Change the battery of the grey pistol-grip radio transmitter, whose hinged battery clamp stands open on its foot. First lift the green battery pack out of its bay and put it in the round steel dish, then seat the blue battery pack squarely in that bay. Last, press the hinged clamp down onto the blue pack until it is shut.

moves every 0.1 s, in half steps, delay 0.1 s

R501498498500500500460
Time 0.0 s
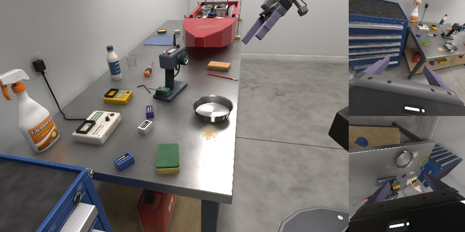C534 R564564457434566464511461409110e651487416 L545570267438560551562498578110e650482262

R493502495501498498500
R483508493506492495500
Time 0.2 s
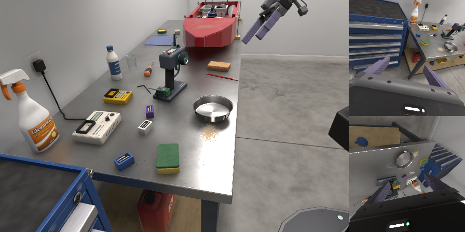C534 R563564457435566464511461409110e651486416 L545570268438560551562498578110e650482262

R465516488510486490500 L501498498
R449524482513482485500
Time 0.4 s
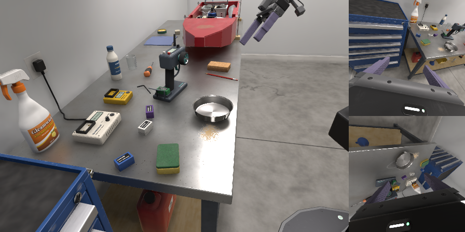C534 R560565455439570463515464408101e646485417 L545570267438560551562498578110e650482262

R440530478517478482500
R435532477518476481500
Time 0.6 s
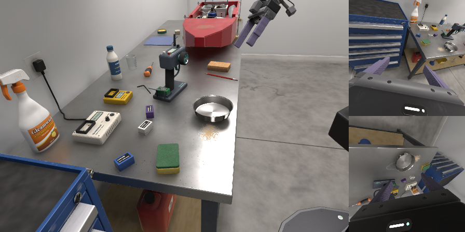C534 R553569453447576462520468407083e638483419 L545570267438560551562498578110e651482262

R435530477519476479500
R435532477519476479500e397490495
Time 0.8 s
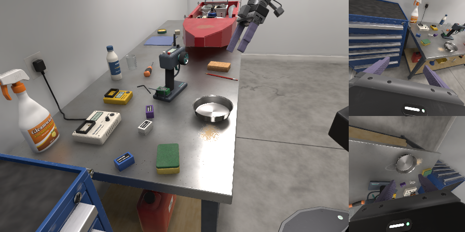C534 R545573451458583463527472408070e627482419 L545570267438560551562498578110e651482262

R439530480517478482500e401494488
R448522484515482486500e422500490
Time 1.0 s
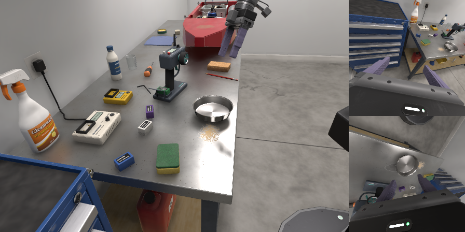C534 R538576448467588465533476409070e616481418 L545570267438560551562498578110e651482262

R454518485515484489500e453508504 L503500499
R451520486518482488500e475522529
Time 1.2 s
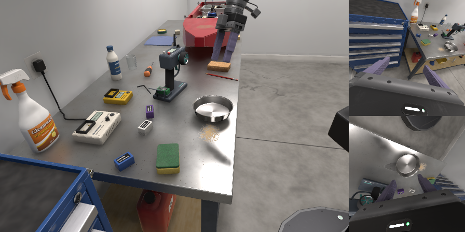C534 R533578447474591468538479410070e610482419 L545570267438560551562498578110e650482262

R443524485521478488500e477534547
R434528484522476489500
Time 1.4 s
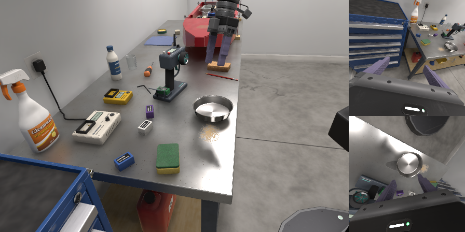C534 R527581445481594473544483412070e608486424 L545570267438560551562498578110e651482262

R430530481525476488500
R433528485525476488500
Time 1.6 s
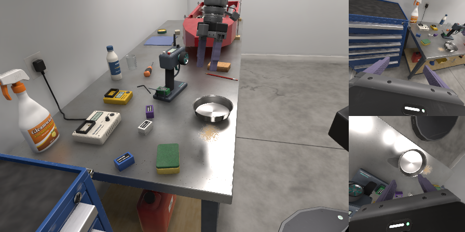C534 R519585444488597480552489415070e602491429 L545570267438560551562498578110e650482262

R434526494527474489500
R436526505527474489500
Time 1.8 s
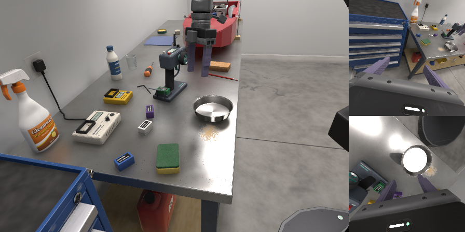C534 R512588443494599488559494420070e595497432 L545571267438560551562498578110e650482262

R435524514527476492500
R439522526526476494500
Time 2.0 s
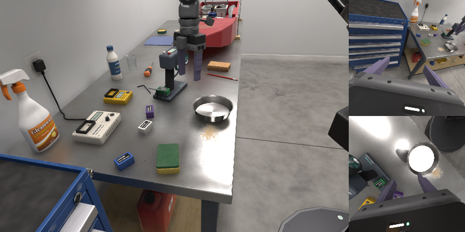C534 R504591445499600498566499425070e586503433 L545571267438560551562498578110e650482262

R442522535526474494500
R443522544528474495500
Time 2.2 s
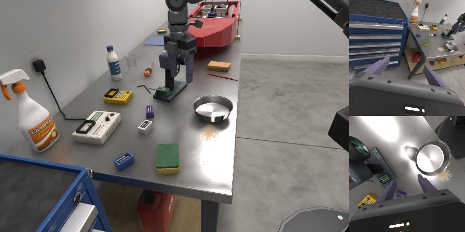C534 R497594449502600507573504432070e579510433 L545571267438560551562498578110e651482262

R445520552528474495500 L503498499
R445518555528476495500
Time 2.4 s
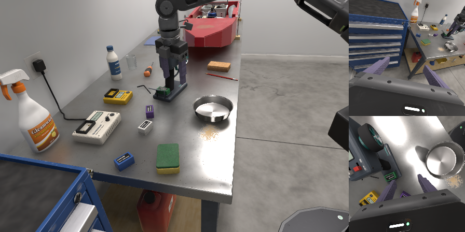C534 R491596455503598517580508440070e572516431 L545571267438560551562498578110e651482262

R448518554527476496500
R459514545521480498500
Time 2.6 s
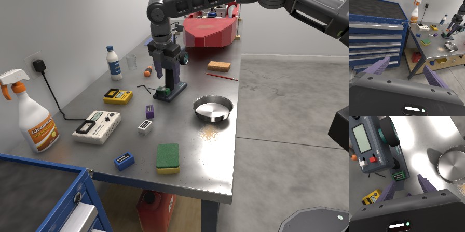C534 R485598461503596527585512448070e566522428 L545570267438560551562498578110e651482262

R472510534516486499500
R485504519510492500500
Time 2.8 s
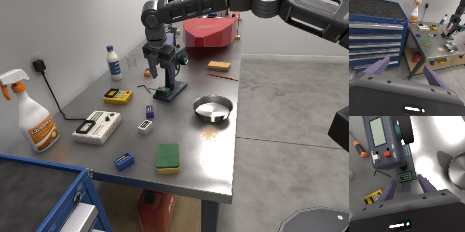C534 R481600464503594533588514454070e563526426 L545570267438560551562498578110e651482262

R495500507
hold
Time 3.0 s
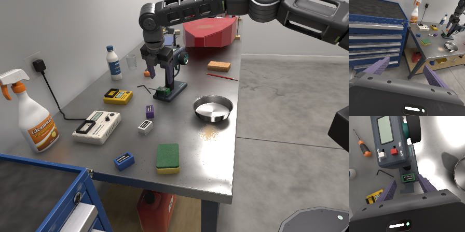C534 R480600465502594534588514455070e562527425 L545570267438560551562498578110e651482262

hold
hold
hold
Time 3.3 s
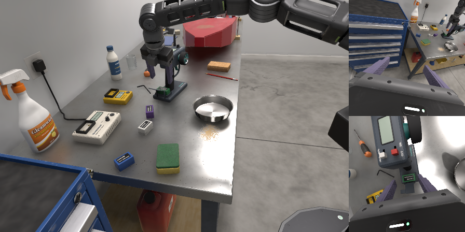C534 R481600465502594535588515455070e562527426 L545570267438560551562498578110e651482262

hold
R506496499
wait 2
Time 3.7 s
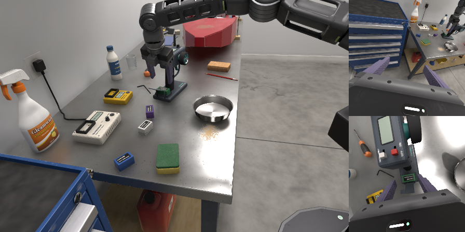C534 R481600465502594535588515455070e562526426 L545570267438560551562498578110e651482262

R504498501
R504508505
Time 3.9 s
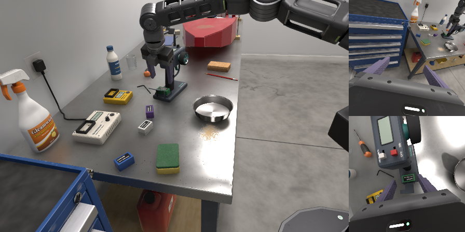C534 R481600465502594534588515455070e562526426 L545570267438560551562498578110e651482262

R504520508499500502500
R504530508
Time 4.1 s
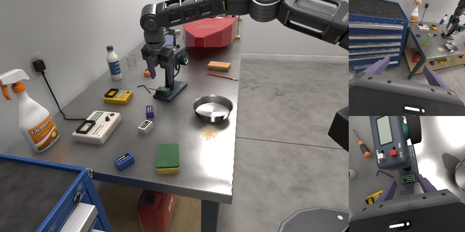C534 R481602466502594534588515455070e562527427 L545570267438560551562498578110e651482262

R504532505
R503530502e499524509
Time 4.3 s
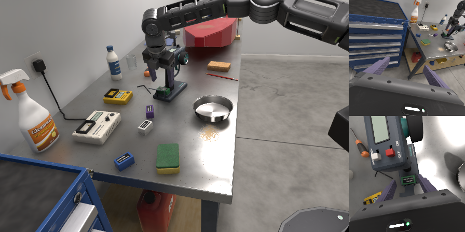C534 R481606467502594534588515455070e562529427 L545570267438560551562498578110e651482262

R502528501e498522506
R502528501
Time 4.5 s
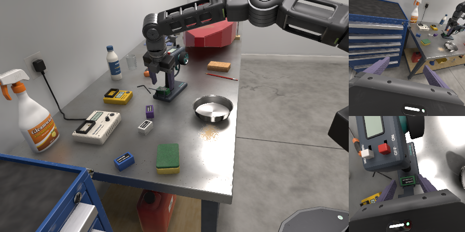C534 R481610467502594534588515455070e562531428 L545571267438560551562498578110e651482262

R501522498
hold
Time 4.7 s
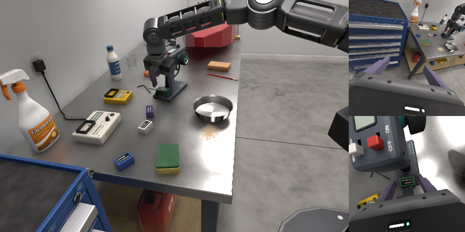C534 R481613467502594534588515455070e562533428 L545570267438560551562498578110e651482262

R503500499
hold
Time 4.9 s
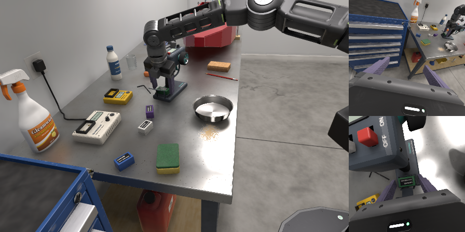C534 R481613467502594534588515455070e562533428 L545570267438560551562498578110e651482262

R503498499500500500460
R503498499500500500460
R503496499500500500460
R503496499
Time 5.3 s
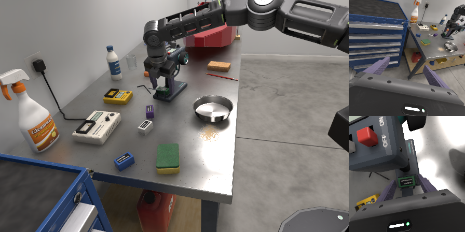C534 R481613467502594534588515455070e562533428 L545570267438560551562498578110e651482262

hold
R503498499501500503460
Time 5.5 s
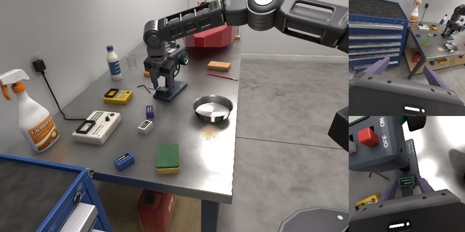C534 R481613467502594534588515455053e562533428 L545570267438560551562498578110e651482262

R503498499501500503460
R503498499500500500490
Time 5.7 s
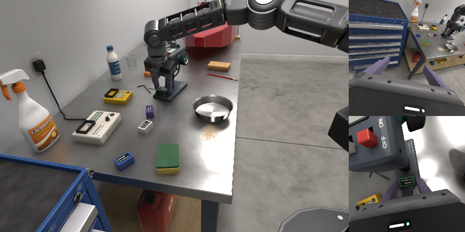C534 R481613467501594534588516455052e563532429 L545570267438560551562498578110e651482262

R503498499500500500490
R501498498500500500490
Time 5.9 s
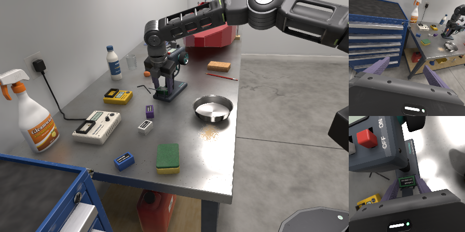C534 R481613467501594534588515455052e562532429 L545570267438560551562498578110e651482262

hold
hold
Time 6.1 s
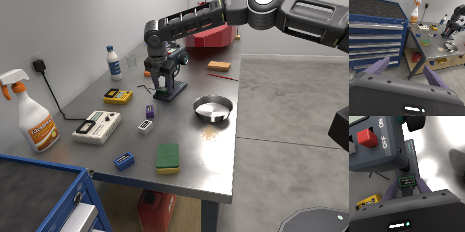C534 R481613467501594534588515455052e562533428 L545570267438560551562498578110e651482262

R503498499
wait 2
R503480499
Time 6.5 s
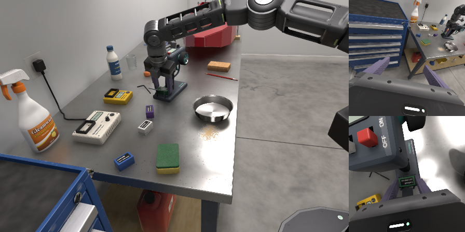C534 R481613467501594534588515455052e562533428 L545570267438560551562498578110e651482262

R503462499
R508448496
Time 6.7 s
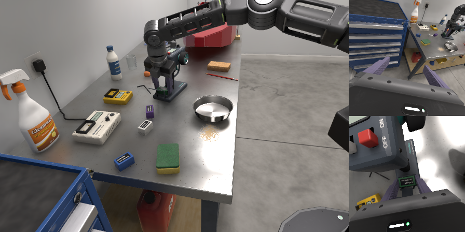C534 R481611467501594534588515455052e563531428 L545571267438560551562498578110e651482262

R517444490500498500500
R541456472500492500500
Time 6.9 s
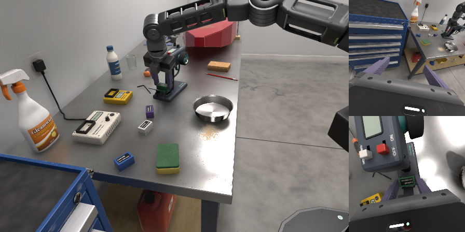C534 R482605467501594534588515455052e565526429 L545570267438560551562498578110e651482262

R567476456500486500500
R579486445500484500500
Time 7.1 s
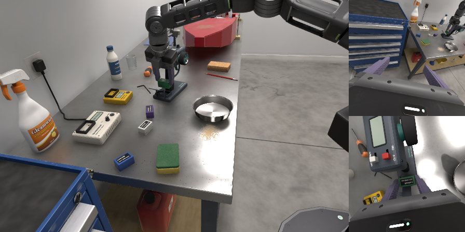C534 R487601463499594535590516459052e573517432 L545570267438560551562498578110e651482262

R584488441498484499500
R585490440497484498500
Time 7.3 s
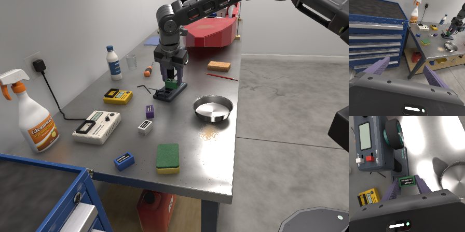C534 R496600457497594535592516465052e581507432 L545570267438560551562498578110e651482262

R584490441498484499500e559422470
R582490440498484499500e555420455
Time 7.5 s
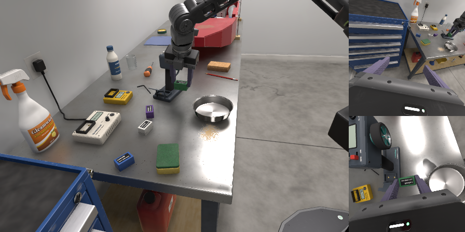C534 R505600450495594534594516471052e587499429 L545570267438560551562498578110e651482262

R582492440498484499500
R579506445498484499500
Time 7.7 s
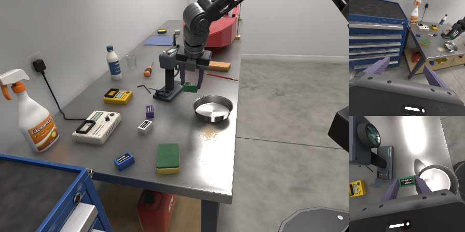C534 R514599444492594534596516477052e593490423 L545570267438560551562498578110e650482262

R570520451498486499500
R548524465498488499500
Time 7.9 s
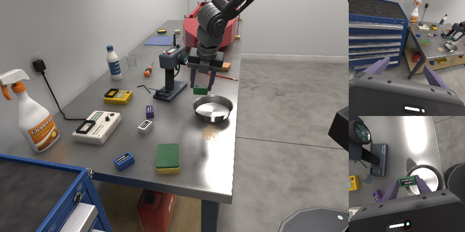C534 R522600438491594534597516483052e597485417 L545570267438560551562498578110e650482262

R528522480498492499500
R513512492
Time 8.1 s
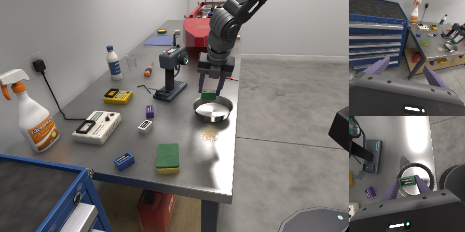C534 R526603435490594533598515487052e597484415 L545571267438560551562498578110e650482262

hold
hold
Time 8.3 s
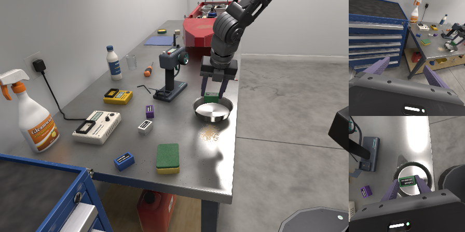C534 R527604434490594532598515488052e597484416 L545570267438560551562498578110e650482262

hold
R503498499
R504506498
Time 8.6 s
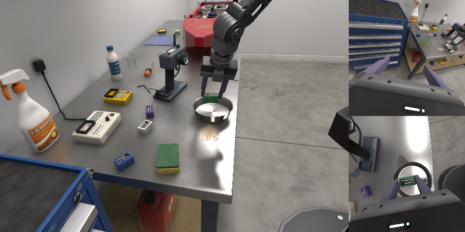C534 R527604434490594532598515488052e597484416 L545570267438560551562498578110e650482262

R502522497
R502534497
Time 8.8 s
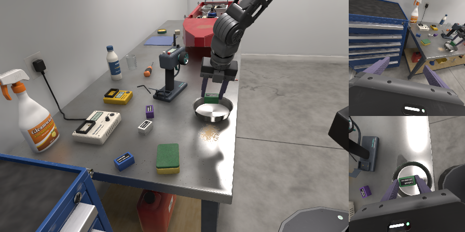C534 R527607434490594532598515488052e596486418 L545570267438560551562498578110e650482262

R503536495
R503530495
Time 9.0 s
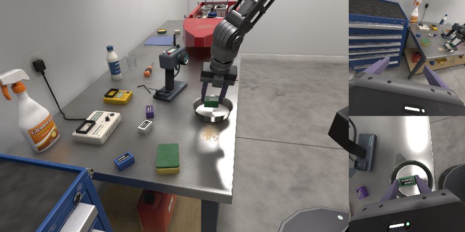C534 R527611433490594532598515488052e595489422 L545570267438560551562498578110e650482262

R504520498
R503512499500500500514
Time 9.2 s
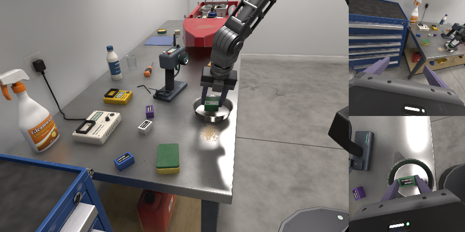C534 R527614433490594532598515488052e593491424 L545570267438560551562498578110e650482262

hold
hold
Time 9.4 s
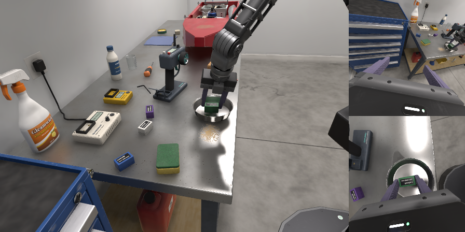C534 R527615433490594533598515488055e593491425 L545570267438560551562498578110e650482262

hold
hold
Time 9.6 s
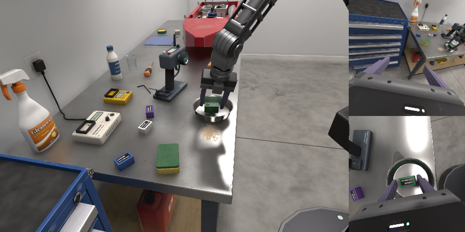C534 R527615433490594532598515488066e593491425 L545570267438560551562498578110e650482262

hold
R503498499
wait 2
R503480499
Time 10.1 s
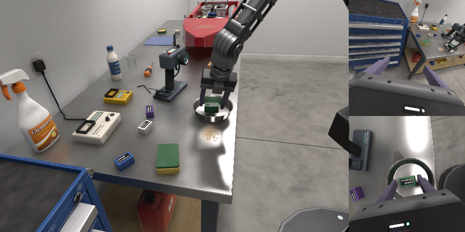C534 R527615433490594532598515488066e593491425 L545570267438560551562498578110e650482262

R503460499
R501436498
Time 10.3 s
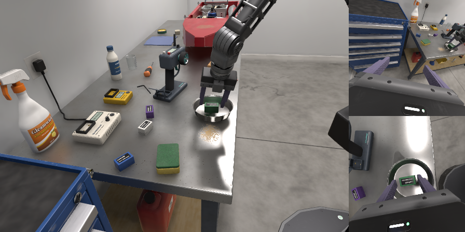C534 R527611433490594532598515488066e595488422 L545570267438560551562498578110e650482262

R495422494500496500504
R472432474500488500500e510468446
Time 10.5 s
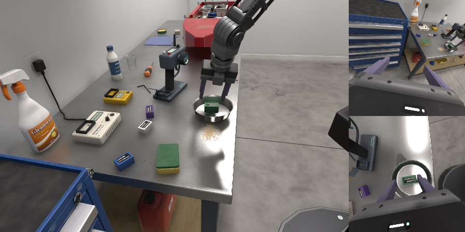C534 R527602433489594532598515489066e598482414 L545570267438560551562498578110e650482262

R446454451500480500500
R431480438500474500500
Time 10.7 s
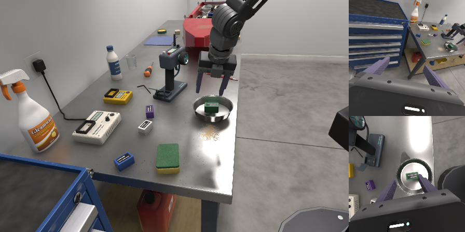C534 R521597427487594532599515497070e597482412 L545571267438560551562498578110e650482262

R425498436500472500500
R423504432500472500500
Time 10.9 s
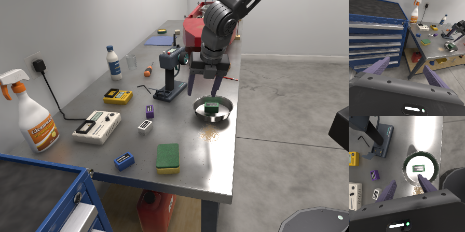C534 R512597420484594530599515507070e592488419 L545570267438560551562498578110e650482262

R424504431502472501500
R425504429501472503500e438552513
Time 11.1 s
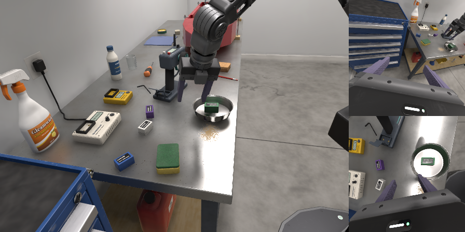C534 R503597413481594528597514518070e585495424 L545570267438560551562498578110e650482262

R425506429499470502500e438552501
R424508431499470502500e436554495
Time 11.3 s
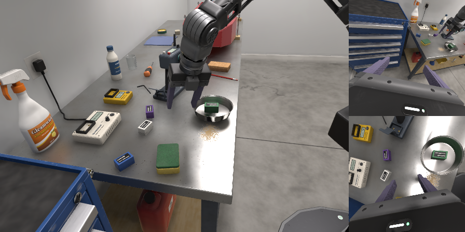C534 R495598405478594526595515528070e578501424 L545571267438560551562498578110e651482262

R424510431501472503500
R424510431501472503500
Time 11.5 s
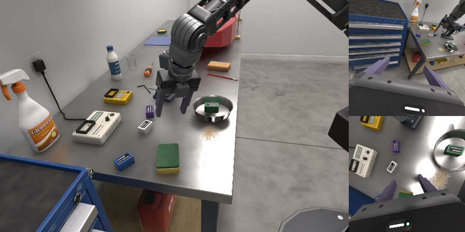C534 R486600397475594523591515538070e571507423 L545570267438560551562498578110e651482262

R424512431501470503500
R426512432501470503500
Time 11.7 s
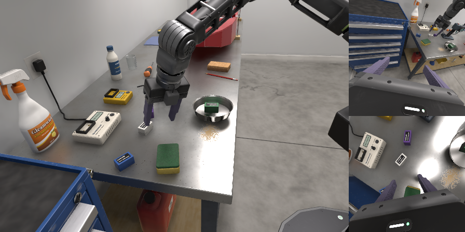C534 R477601389473594520586515549070e564513420 L545571267438560551562498578110e651482262

R427512433499472502500
R429512434499472502500
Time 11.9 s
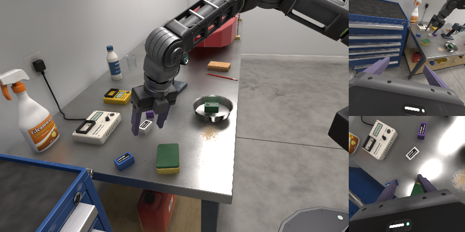C534 R469603382471594517581514557070e558520415 L545570267438560551562498578110e651482262

R434512440501474503500
R450508456501480503500e469548464
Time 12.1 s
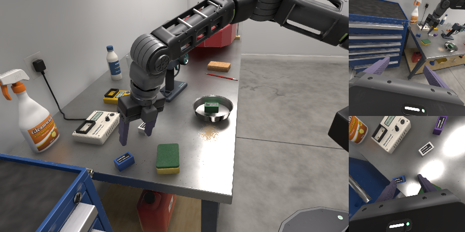C534 R461605375470594514574514565070e553525409 L545571267438560551562498578110e651482262

R469504471501488503500e480540479
R485500487e491520489
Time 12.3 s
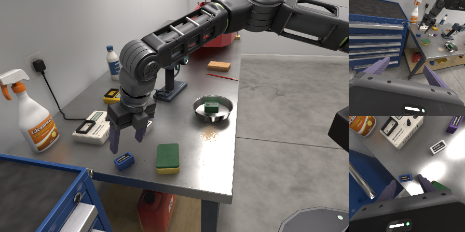C534 R458606372469594513571514569070e551530407 L545571267438560551562498578110e651482262

Re499500494
R502496501499498502500
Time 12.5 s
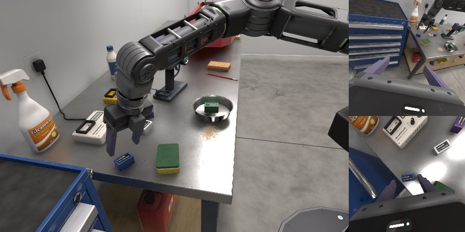C534 R457606371468594513571514569070e550530406 L545570267438560551562498578110e651482262

R502496501
hold
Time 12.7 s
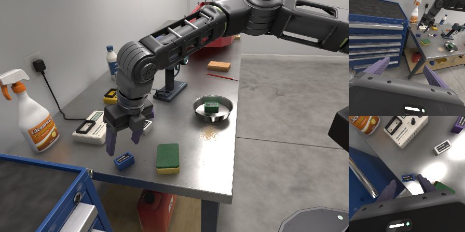C534 R457605371468594512570515570070e550530407 L545570267438560551562498578110e651482262

hold
R500510500500502500500
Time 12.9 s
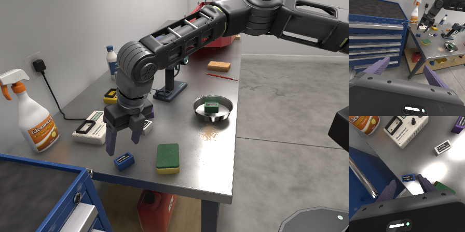C534 R457605371468594512570515570070e550530407 L545570267438560551562498578110e651482262

R496522502
R494530501500502500500
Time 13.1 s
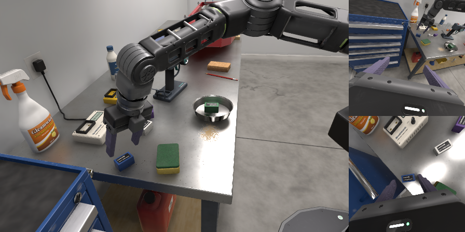C534 R456608371468594513571515569070e550532406 L545570267438560551562498578110e651482262

R494530501
R497530501
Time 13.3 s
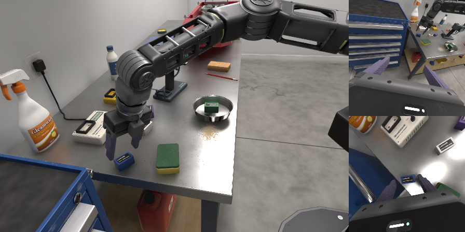C534 R455612372468594513571515569070e549534405 L545570267438560551562498578110e651482262

R498526503
R499524502
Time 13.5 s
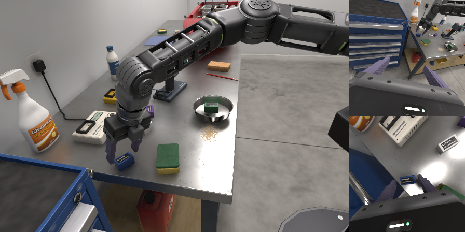C534 R455615372468594513571515569070e549536405 L545570267438560551562498578110e651482262

R500522500e497522501
hold
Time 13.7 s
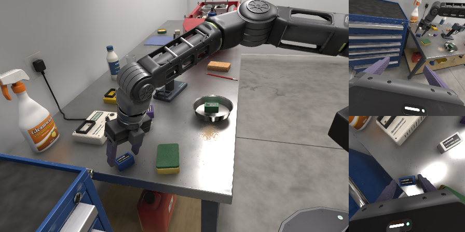C534 R454618372468594513571515569070e548538405 L545570267438560551562498578110e651482262

R502502501
hold
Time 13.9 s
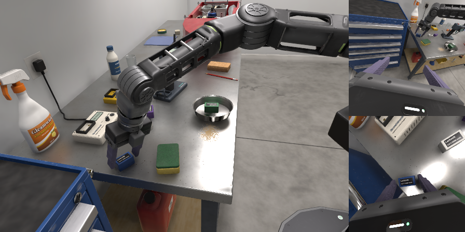C534 R454619372468594513571515569070e548538405 L545570267438560551562498578110e651482262

R503498499500500500460
R503498499500500500460
R503496499499500502460
hold
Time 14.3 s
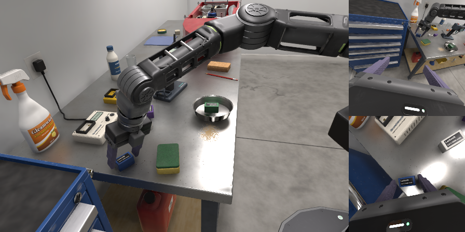C534 R455619372468594513571515569070e548538405 L545570267438560551562498578110e651482262

R502498501500500500460
R502498501500500500460
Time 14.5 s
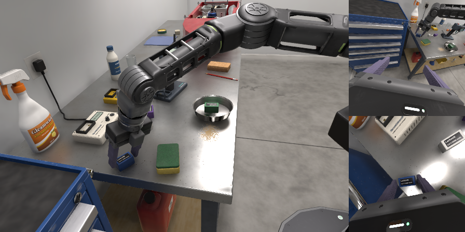C534 R455618372468594512571515569055e548538405 L545570267438560551562498578110e651482262

R503498499500500500490
R503498499500500500490
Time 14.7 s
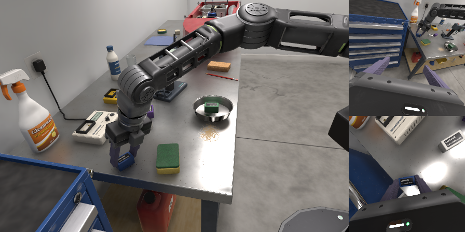C534 R454618372468594512571515569053e548538406 L545570267438560551562498578110e651482262

R503498499500500500490
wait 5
R503480502
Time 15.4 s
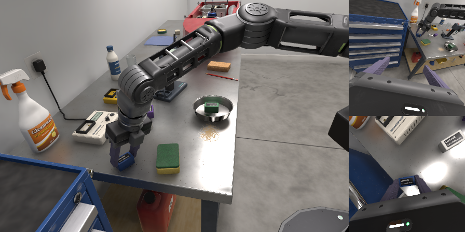C534 R454618372468594512571515569053e548538406 L545570267438560551562498578110e651482262

R504460505
R503436509
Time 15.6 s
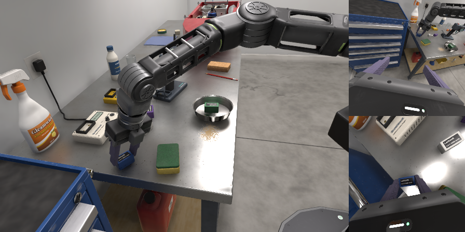C534 R455614373468594512571515569053e549536406 L545571267438560551562498578110e651482262

R505422513500502500500
R510422531500510500500
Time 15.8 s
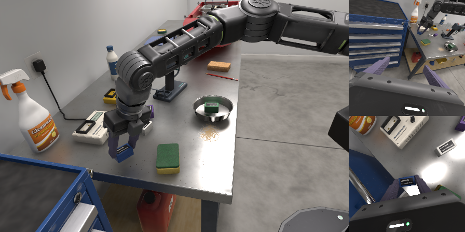C534 R455606374468594512571516568053e550532407 L545570267438560551562498578110e651482262

R515434552501518498500
R521456572500526500500
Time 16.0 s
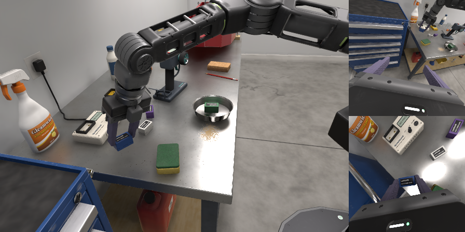C534 R456599380469594515576515564053e552528410 L545570267438560551562498578110e651482262

R526478586500532500500
R526490596500536500500
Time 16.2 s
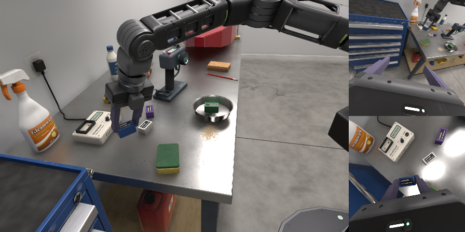C534 R459597389471594518583515554053e555525414 L545570267438560551562498578110e651482262

R526492593500536500500
R527494591501536498500
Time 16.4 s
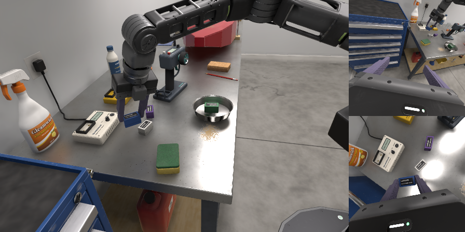C534 R462596400474594522590516542053e557524418 L545570267438560551562498578110e651482262

R527494591503536499500
R527494591502536501500
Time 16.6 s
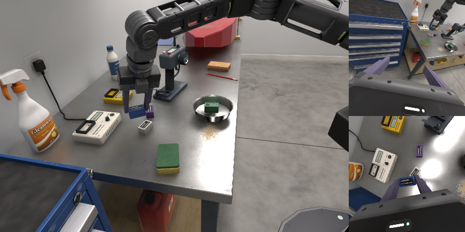C534 R464596410477594526595515529053e559523420 L545570267438560551562498578110e651482262

R529494592500536500500
R529496592500536500500e513484509
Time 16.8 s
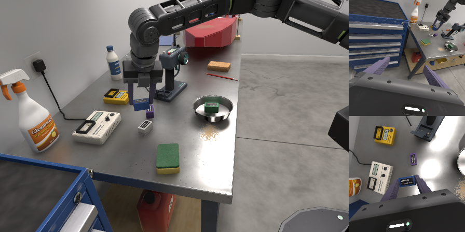C534 R467596420481594528598515516053e562522423 L545570267438560551562498578110e651482262

R527498591502536501500e511484505
R525496590502536501500
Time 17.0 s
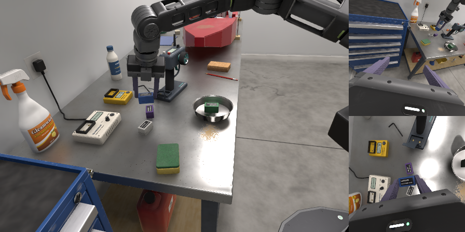C534 R470596430485594531599515502053e563520424 L545571267438560551562498578110e651482262

R529498592501536498500
R530502591500536500500
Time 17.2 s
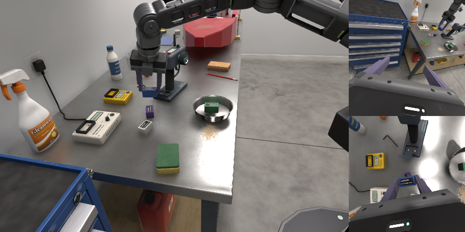C534 R473596441490594533598515488053e564521425 L545570267438560551562498578110e651482262

R528502590502536501500
R526500589502534501500
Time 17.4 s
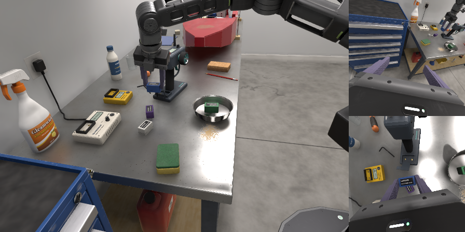C534 R476597451494594534595515474053e564523427 L545570267438560551562498578110e651482262

R525502583502532501500
R522514566500526500500
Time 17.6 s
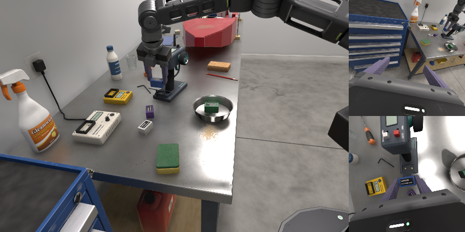C534 R479597460498594535591515463053e564526427 L545570267438560551562498578110e651482262

R518526549501518498500
R512532528503508499500
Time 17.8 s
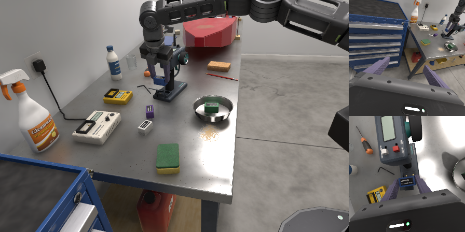C534 R480600466502594534589515456053e563529428 L545570267438560551562498578110e651482262

R506528512502502501500
R505514503
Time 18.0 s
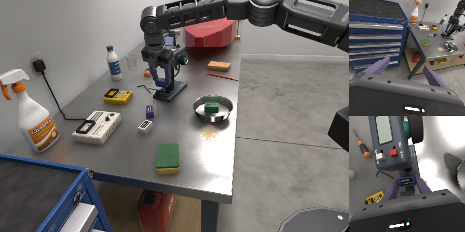C534 R481604467502594535588515455053e563531428 L545570267438560551562498578110e651482262

hold
R503498499
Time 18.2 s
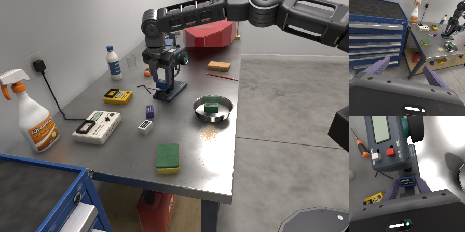C534 R481605467502594535588515455053e563531429 L545570267438560551562498578110e651482262

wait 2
R503502499
R503506499
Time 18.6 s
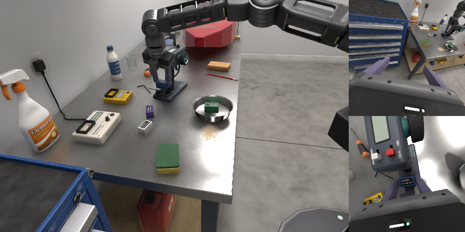C534 R481605467502594535588515455053e563531429 L545570267438560551562498578110e651482262

R503508499
R502508497
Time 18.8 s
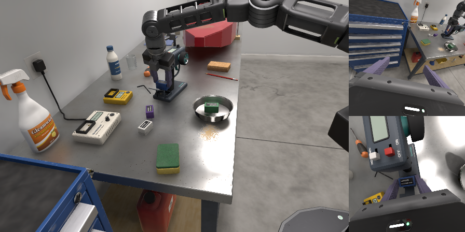C534 R481606468502594535588515455053e563532429 L545570267438560551562498578110e651482262

R502508497
R503506499499500502500
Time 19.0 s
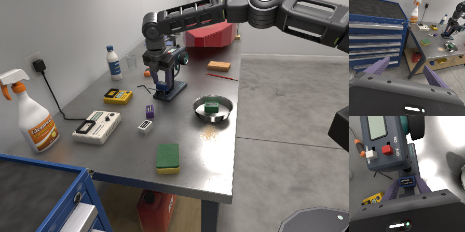C534 R481607467502594535588515455053e563532429 L545570267438560551562498578110e651482262

R503506499
R503508499
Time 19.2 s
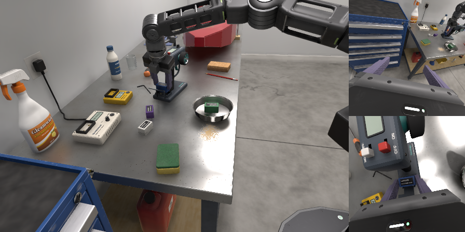C534 R481609467501594534588515455053e563532429 L545570267438560551562498578110e651482262

R501508498
R501508498
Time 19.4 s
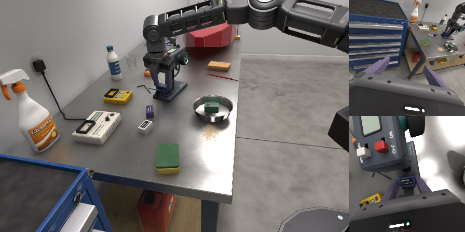C534 R481610467501594534588515455053e563533429 L545570267438560551562498578110e651482262

R503508499
R503508499
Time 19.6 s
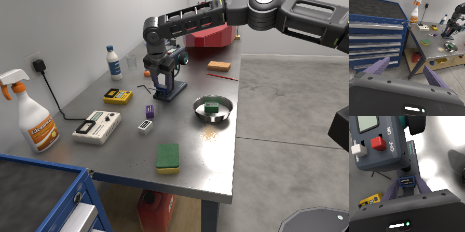C534 R481611467501594534588515455053e563534429 L545570267438560551562498578110e651482262

R503508499
R503508499
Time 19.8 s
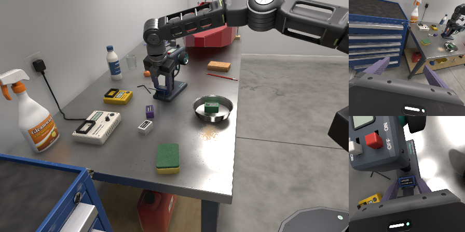C534 R481612467501594534588515455053e562534429 L545570267438560551562498578110e651482262

R503506499
R503502499
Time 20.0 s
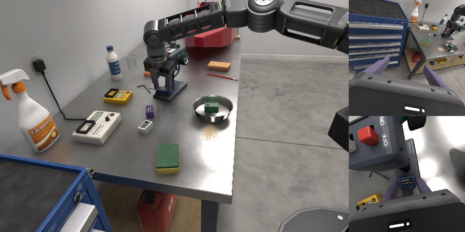C534 R481613467501594534588516455053e562535429 L545570267438560551562498578110e651482262

hold
R503498499
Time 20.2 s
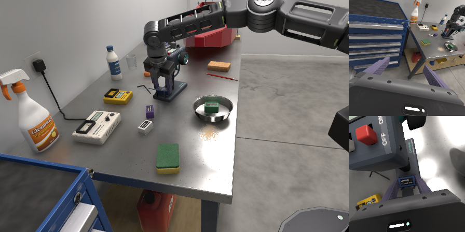C534 R481613467501594534588515455053e562535429 L545571267438560551562498578110e651482262

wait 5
R503498499500500500513
hold
hold
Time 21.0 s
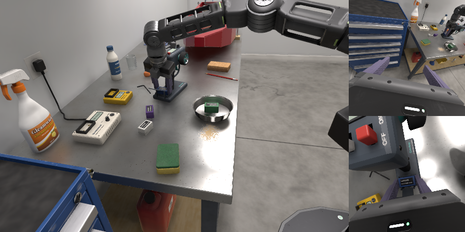C534 R481613467501594534588515455053e562535429 L545570267438560551562498578110e651482262

hold
hold
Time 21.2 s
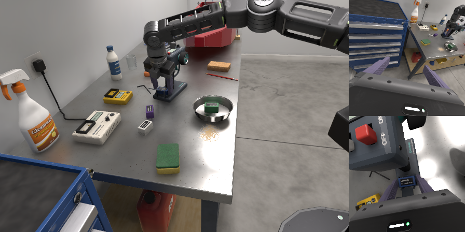C534 R481614467501594534588515455066e562535429 L545570267438560551562498578110e651482262

hold
R503496499
R501482496504498501500
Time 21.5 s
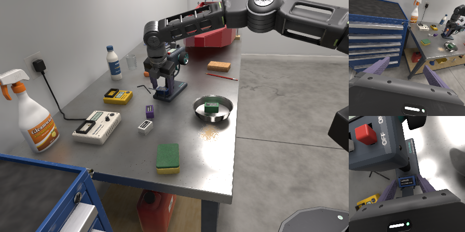C534 R481613467501594534588515455066e562535429 L545570267438560551562498578110e651482262

R498464489508498503460
R491448477512498503460
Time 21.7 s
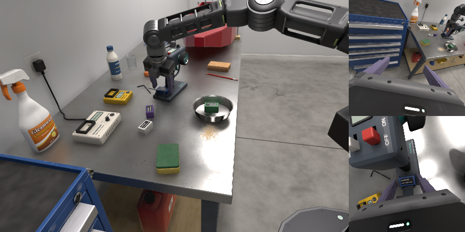C534 R480610466500593537588517456066e563532429 L545570267438560551562498578110e651482262

R485442468514496505460
R477458455509496504500
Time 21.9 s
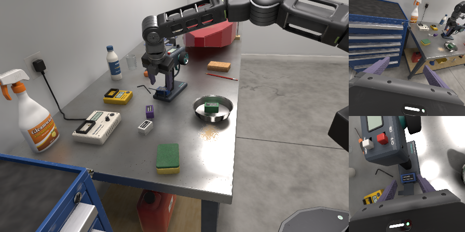C534 R478604463498591542589521459066e563528428 L545570267438560551562498578110e651482262

R471484444
R469502442
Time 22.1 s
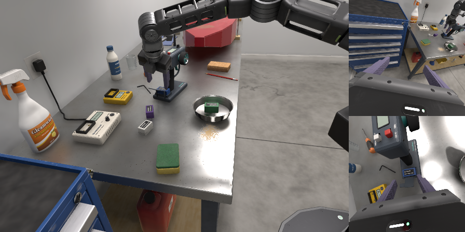C534 R475602457497590543589522460066e561528425 L545570267438560551562498578110e651482262

R475506449
R488516472
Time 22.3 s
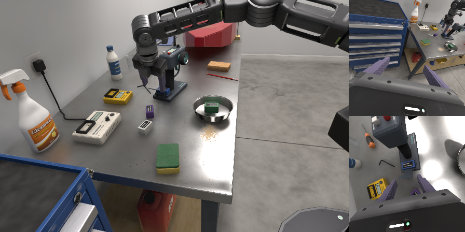C534 R472603451497590543589522459060e558530421 L545571267438560551562498578110e651482262

R502526497500500500460
R509530511500500500460
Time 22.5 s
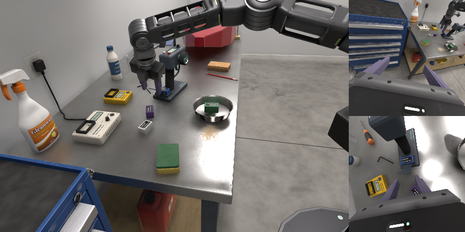C534 R472606451498590543589522459042e557532421 L545570267438560551562498578110e651482262

R510526514502500501460
R507516507502500501467
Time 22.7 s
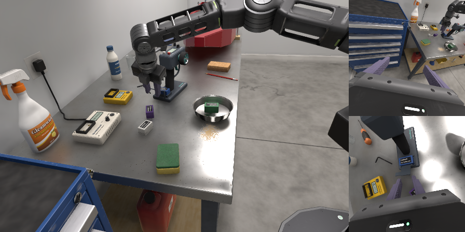C534 R472609452497590544589522459024e558533422 L545570267438560551562498578110e651482262

hold
R503498499
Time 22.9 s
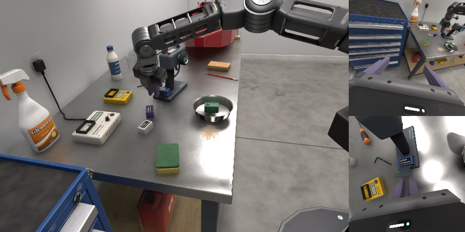C534 R473610452497590544589522460006e558533422 L545570267438560551562498578110e651482262

hold
R503496502
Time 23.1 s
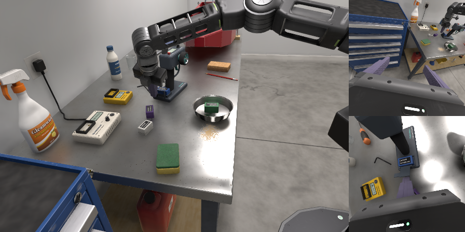C534 R473610452497590544589522460000e558533422 L545570267438560551562498578110e651482262

R508488510
R512478518497500501500
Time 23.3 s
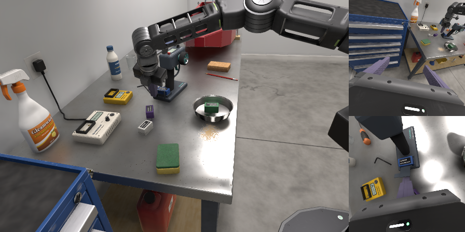C534 R473609453497590544589522460000e558532423 L545570267438560551562498578110e651482262

R518472527
R522468532
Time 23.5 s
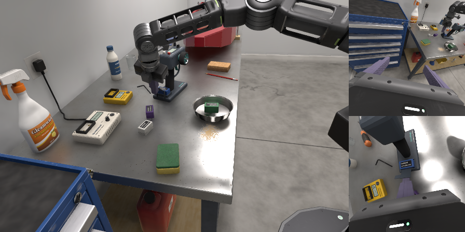C534 R475607456497590543589522459000e560530425 L545570267438560551562498578110e651482262

R524476536
R524486539
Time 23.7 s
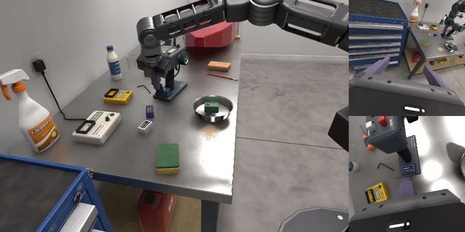C534 R477604460497590543589522459000e563528427 L545570267438560551562498578110e651482262

R524502539
R522512535
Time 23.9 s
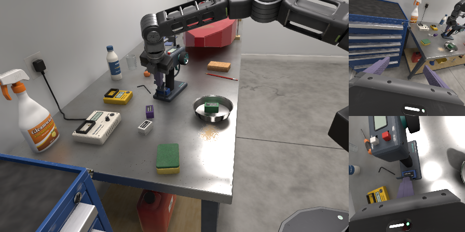C534 R480604465497590543589522459000e565527429 L545570267438560551562498578110e651482262

R516518526
R511518515
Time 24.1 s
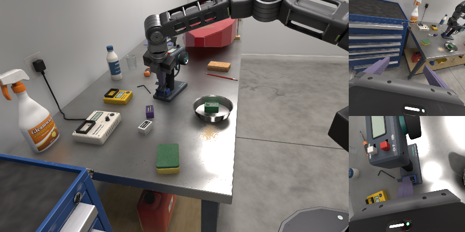C534 R481606468497590543589522459000e566528431 L545570267438560551562498578110e651482262

R507514507
R505510503
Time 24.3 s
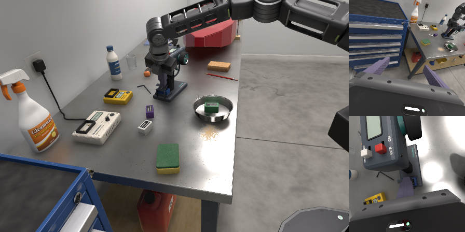C534 R482608469497590543589522459000e566529432 L545570267438560551562498578110e651482262

R504506501
hold
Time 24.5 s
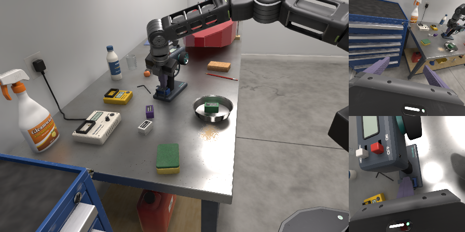C534 R482609469497590543589522459000e566529432 L545570267438560551562498578110e651482262

hold
R503486492500500500540
R502472480500500500540
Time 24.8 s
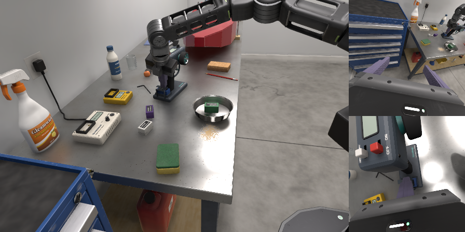C534 R482609469497590543589522459000e566528432 L545570267438560551562498578110e651482262

R506454463500500500540
R513442449500500500540e512450489
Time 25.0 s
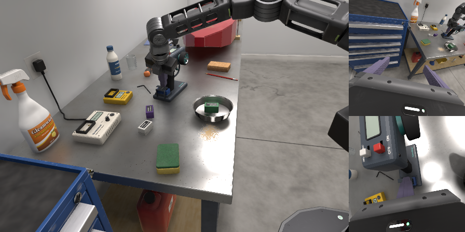C534 R482605466497590543589522459000e567525431 L545570268438560551562498578110e651482262

R526440438500500500540e521438488
R535444432500500500540
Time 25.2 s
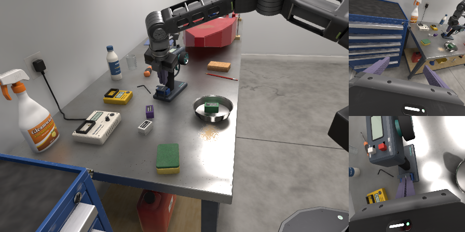C534 R483599460497590543589523460011e569518430 L545570267438560551562498578110e651482262

R536450433500500500540
R533454438498500499540
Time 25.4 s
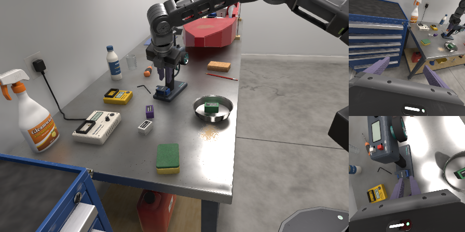C534 R487593452496590544589523460029e573511429 L545571267438560551562498578110e651482262

R527466453498502499540e514464483
R519478469498502499540e506470480
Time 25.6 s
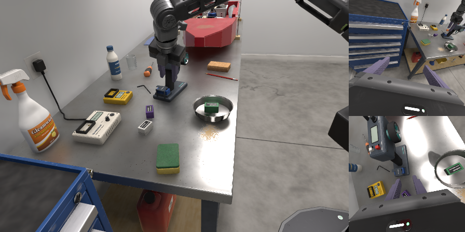C534 R490589446496590543589523460047e575507427 L545570267438560551562498578110e651482262

R510488482498500499540e502484487
R505494493500500500540
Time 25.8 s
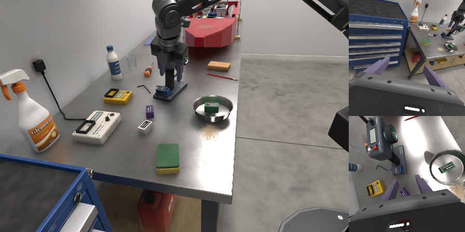C534 R492587443497590543589523459065e575505425 L545570267438560551562498578110e651482262

R503498499500500500540
hold
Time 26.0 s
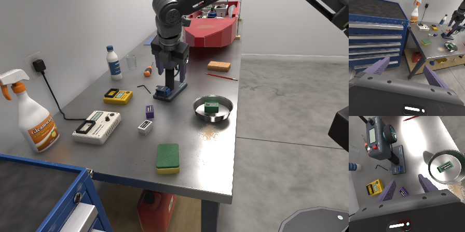C534 R492587443497590543589523459083e575505425 L545570267438560551562498578110e651482262

hold
hold
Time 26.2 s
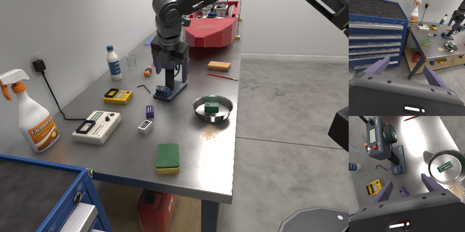C534 R492587443497590543589522459101e575505425 L545570267438560551562498578110e651482262

hold
hold
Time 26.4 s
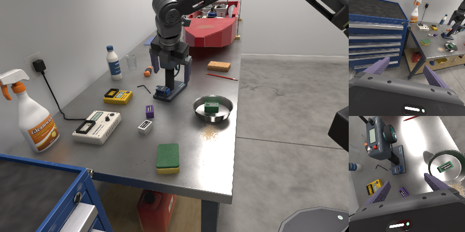C534 R492587443497590543589522459110e575505425 L545570267438560551562498578110e651482262

hold
hold
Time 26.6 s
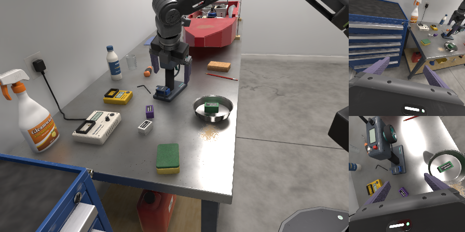C534 R492587443497590543589522459110e575505425 L545570267438560551562498578110e651482262

hold
hold
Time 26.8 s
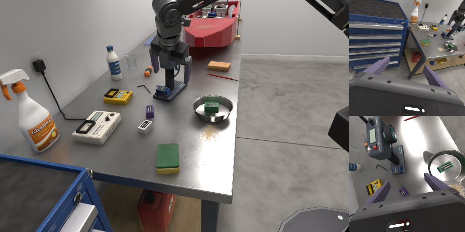C534 R492587443497590543589522459110e575505425 L545570267438560551562498578110e651482262

hold
hold
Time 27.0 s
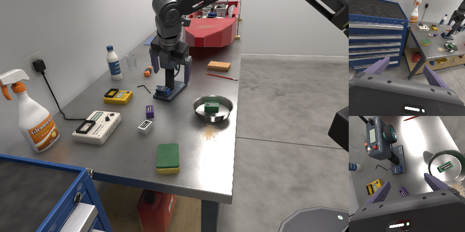C534 R492587443497590543589522459110e575505425 L545570267438560551562498578110e651482262

hold
hold
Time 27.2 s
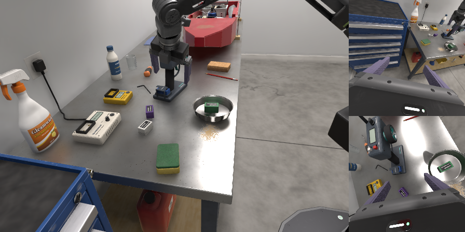C534 R492587443497590543589522459110e575505425 L545570267438560551562498578110e651482262

done
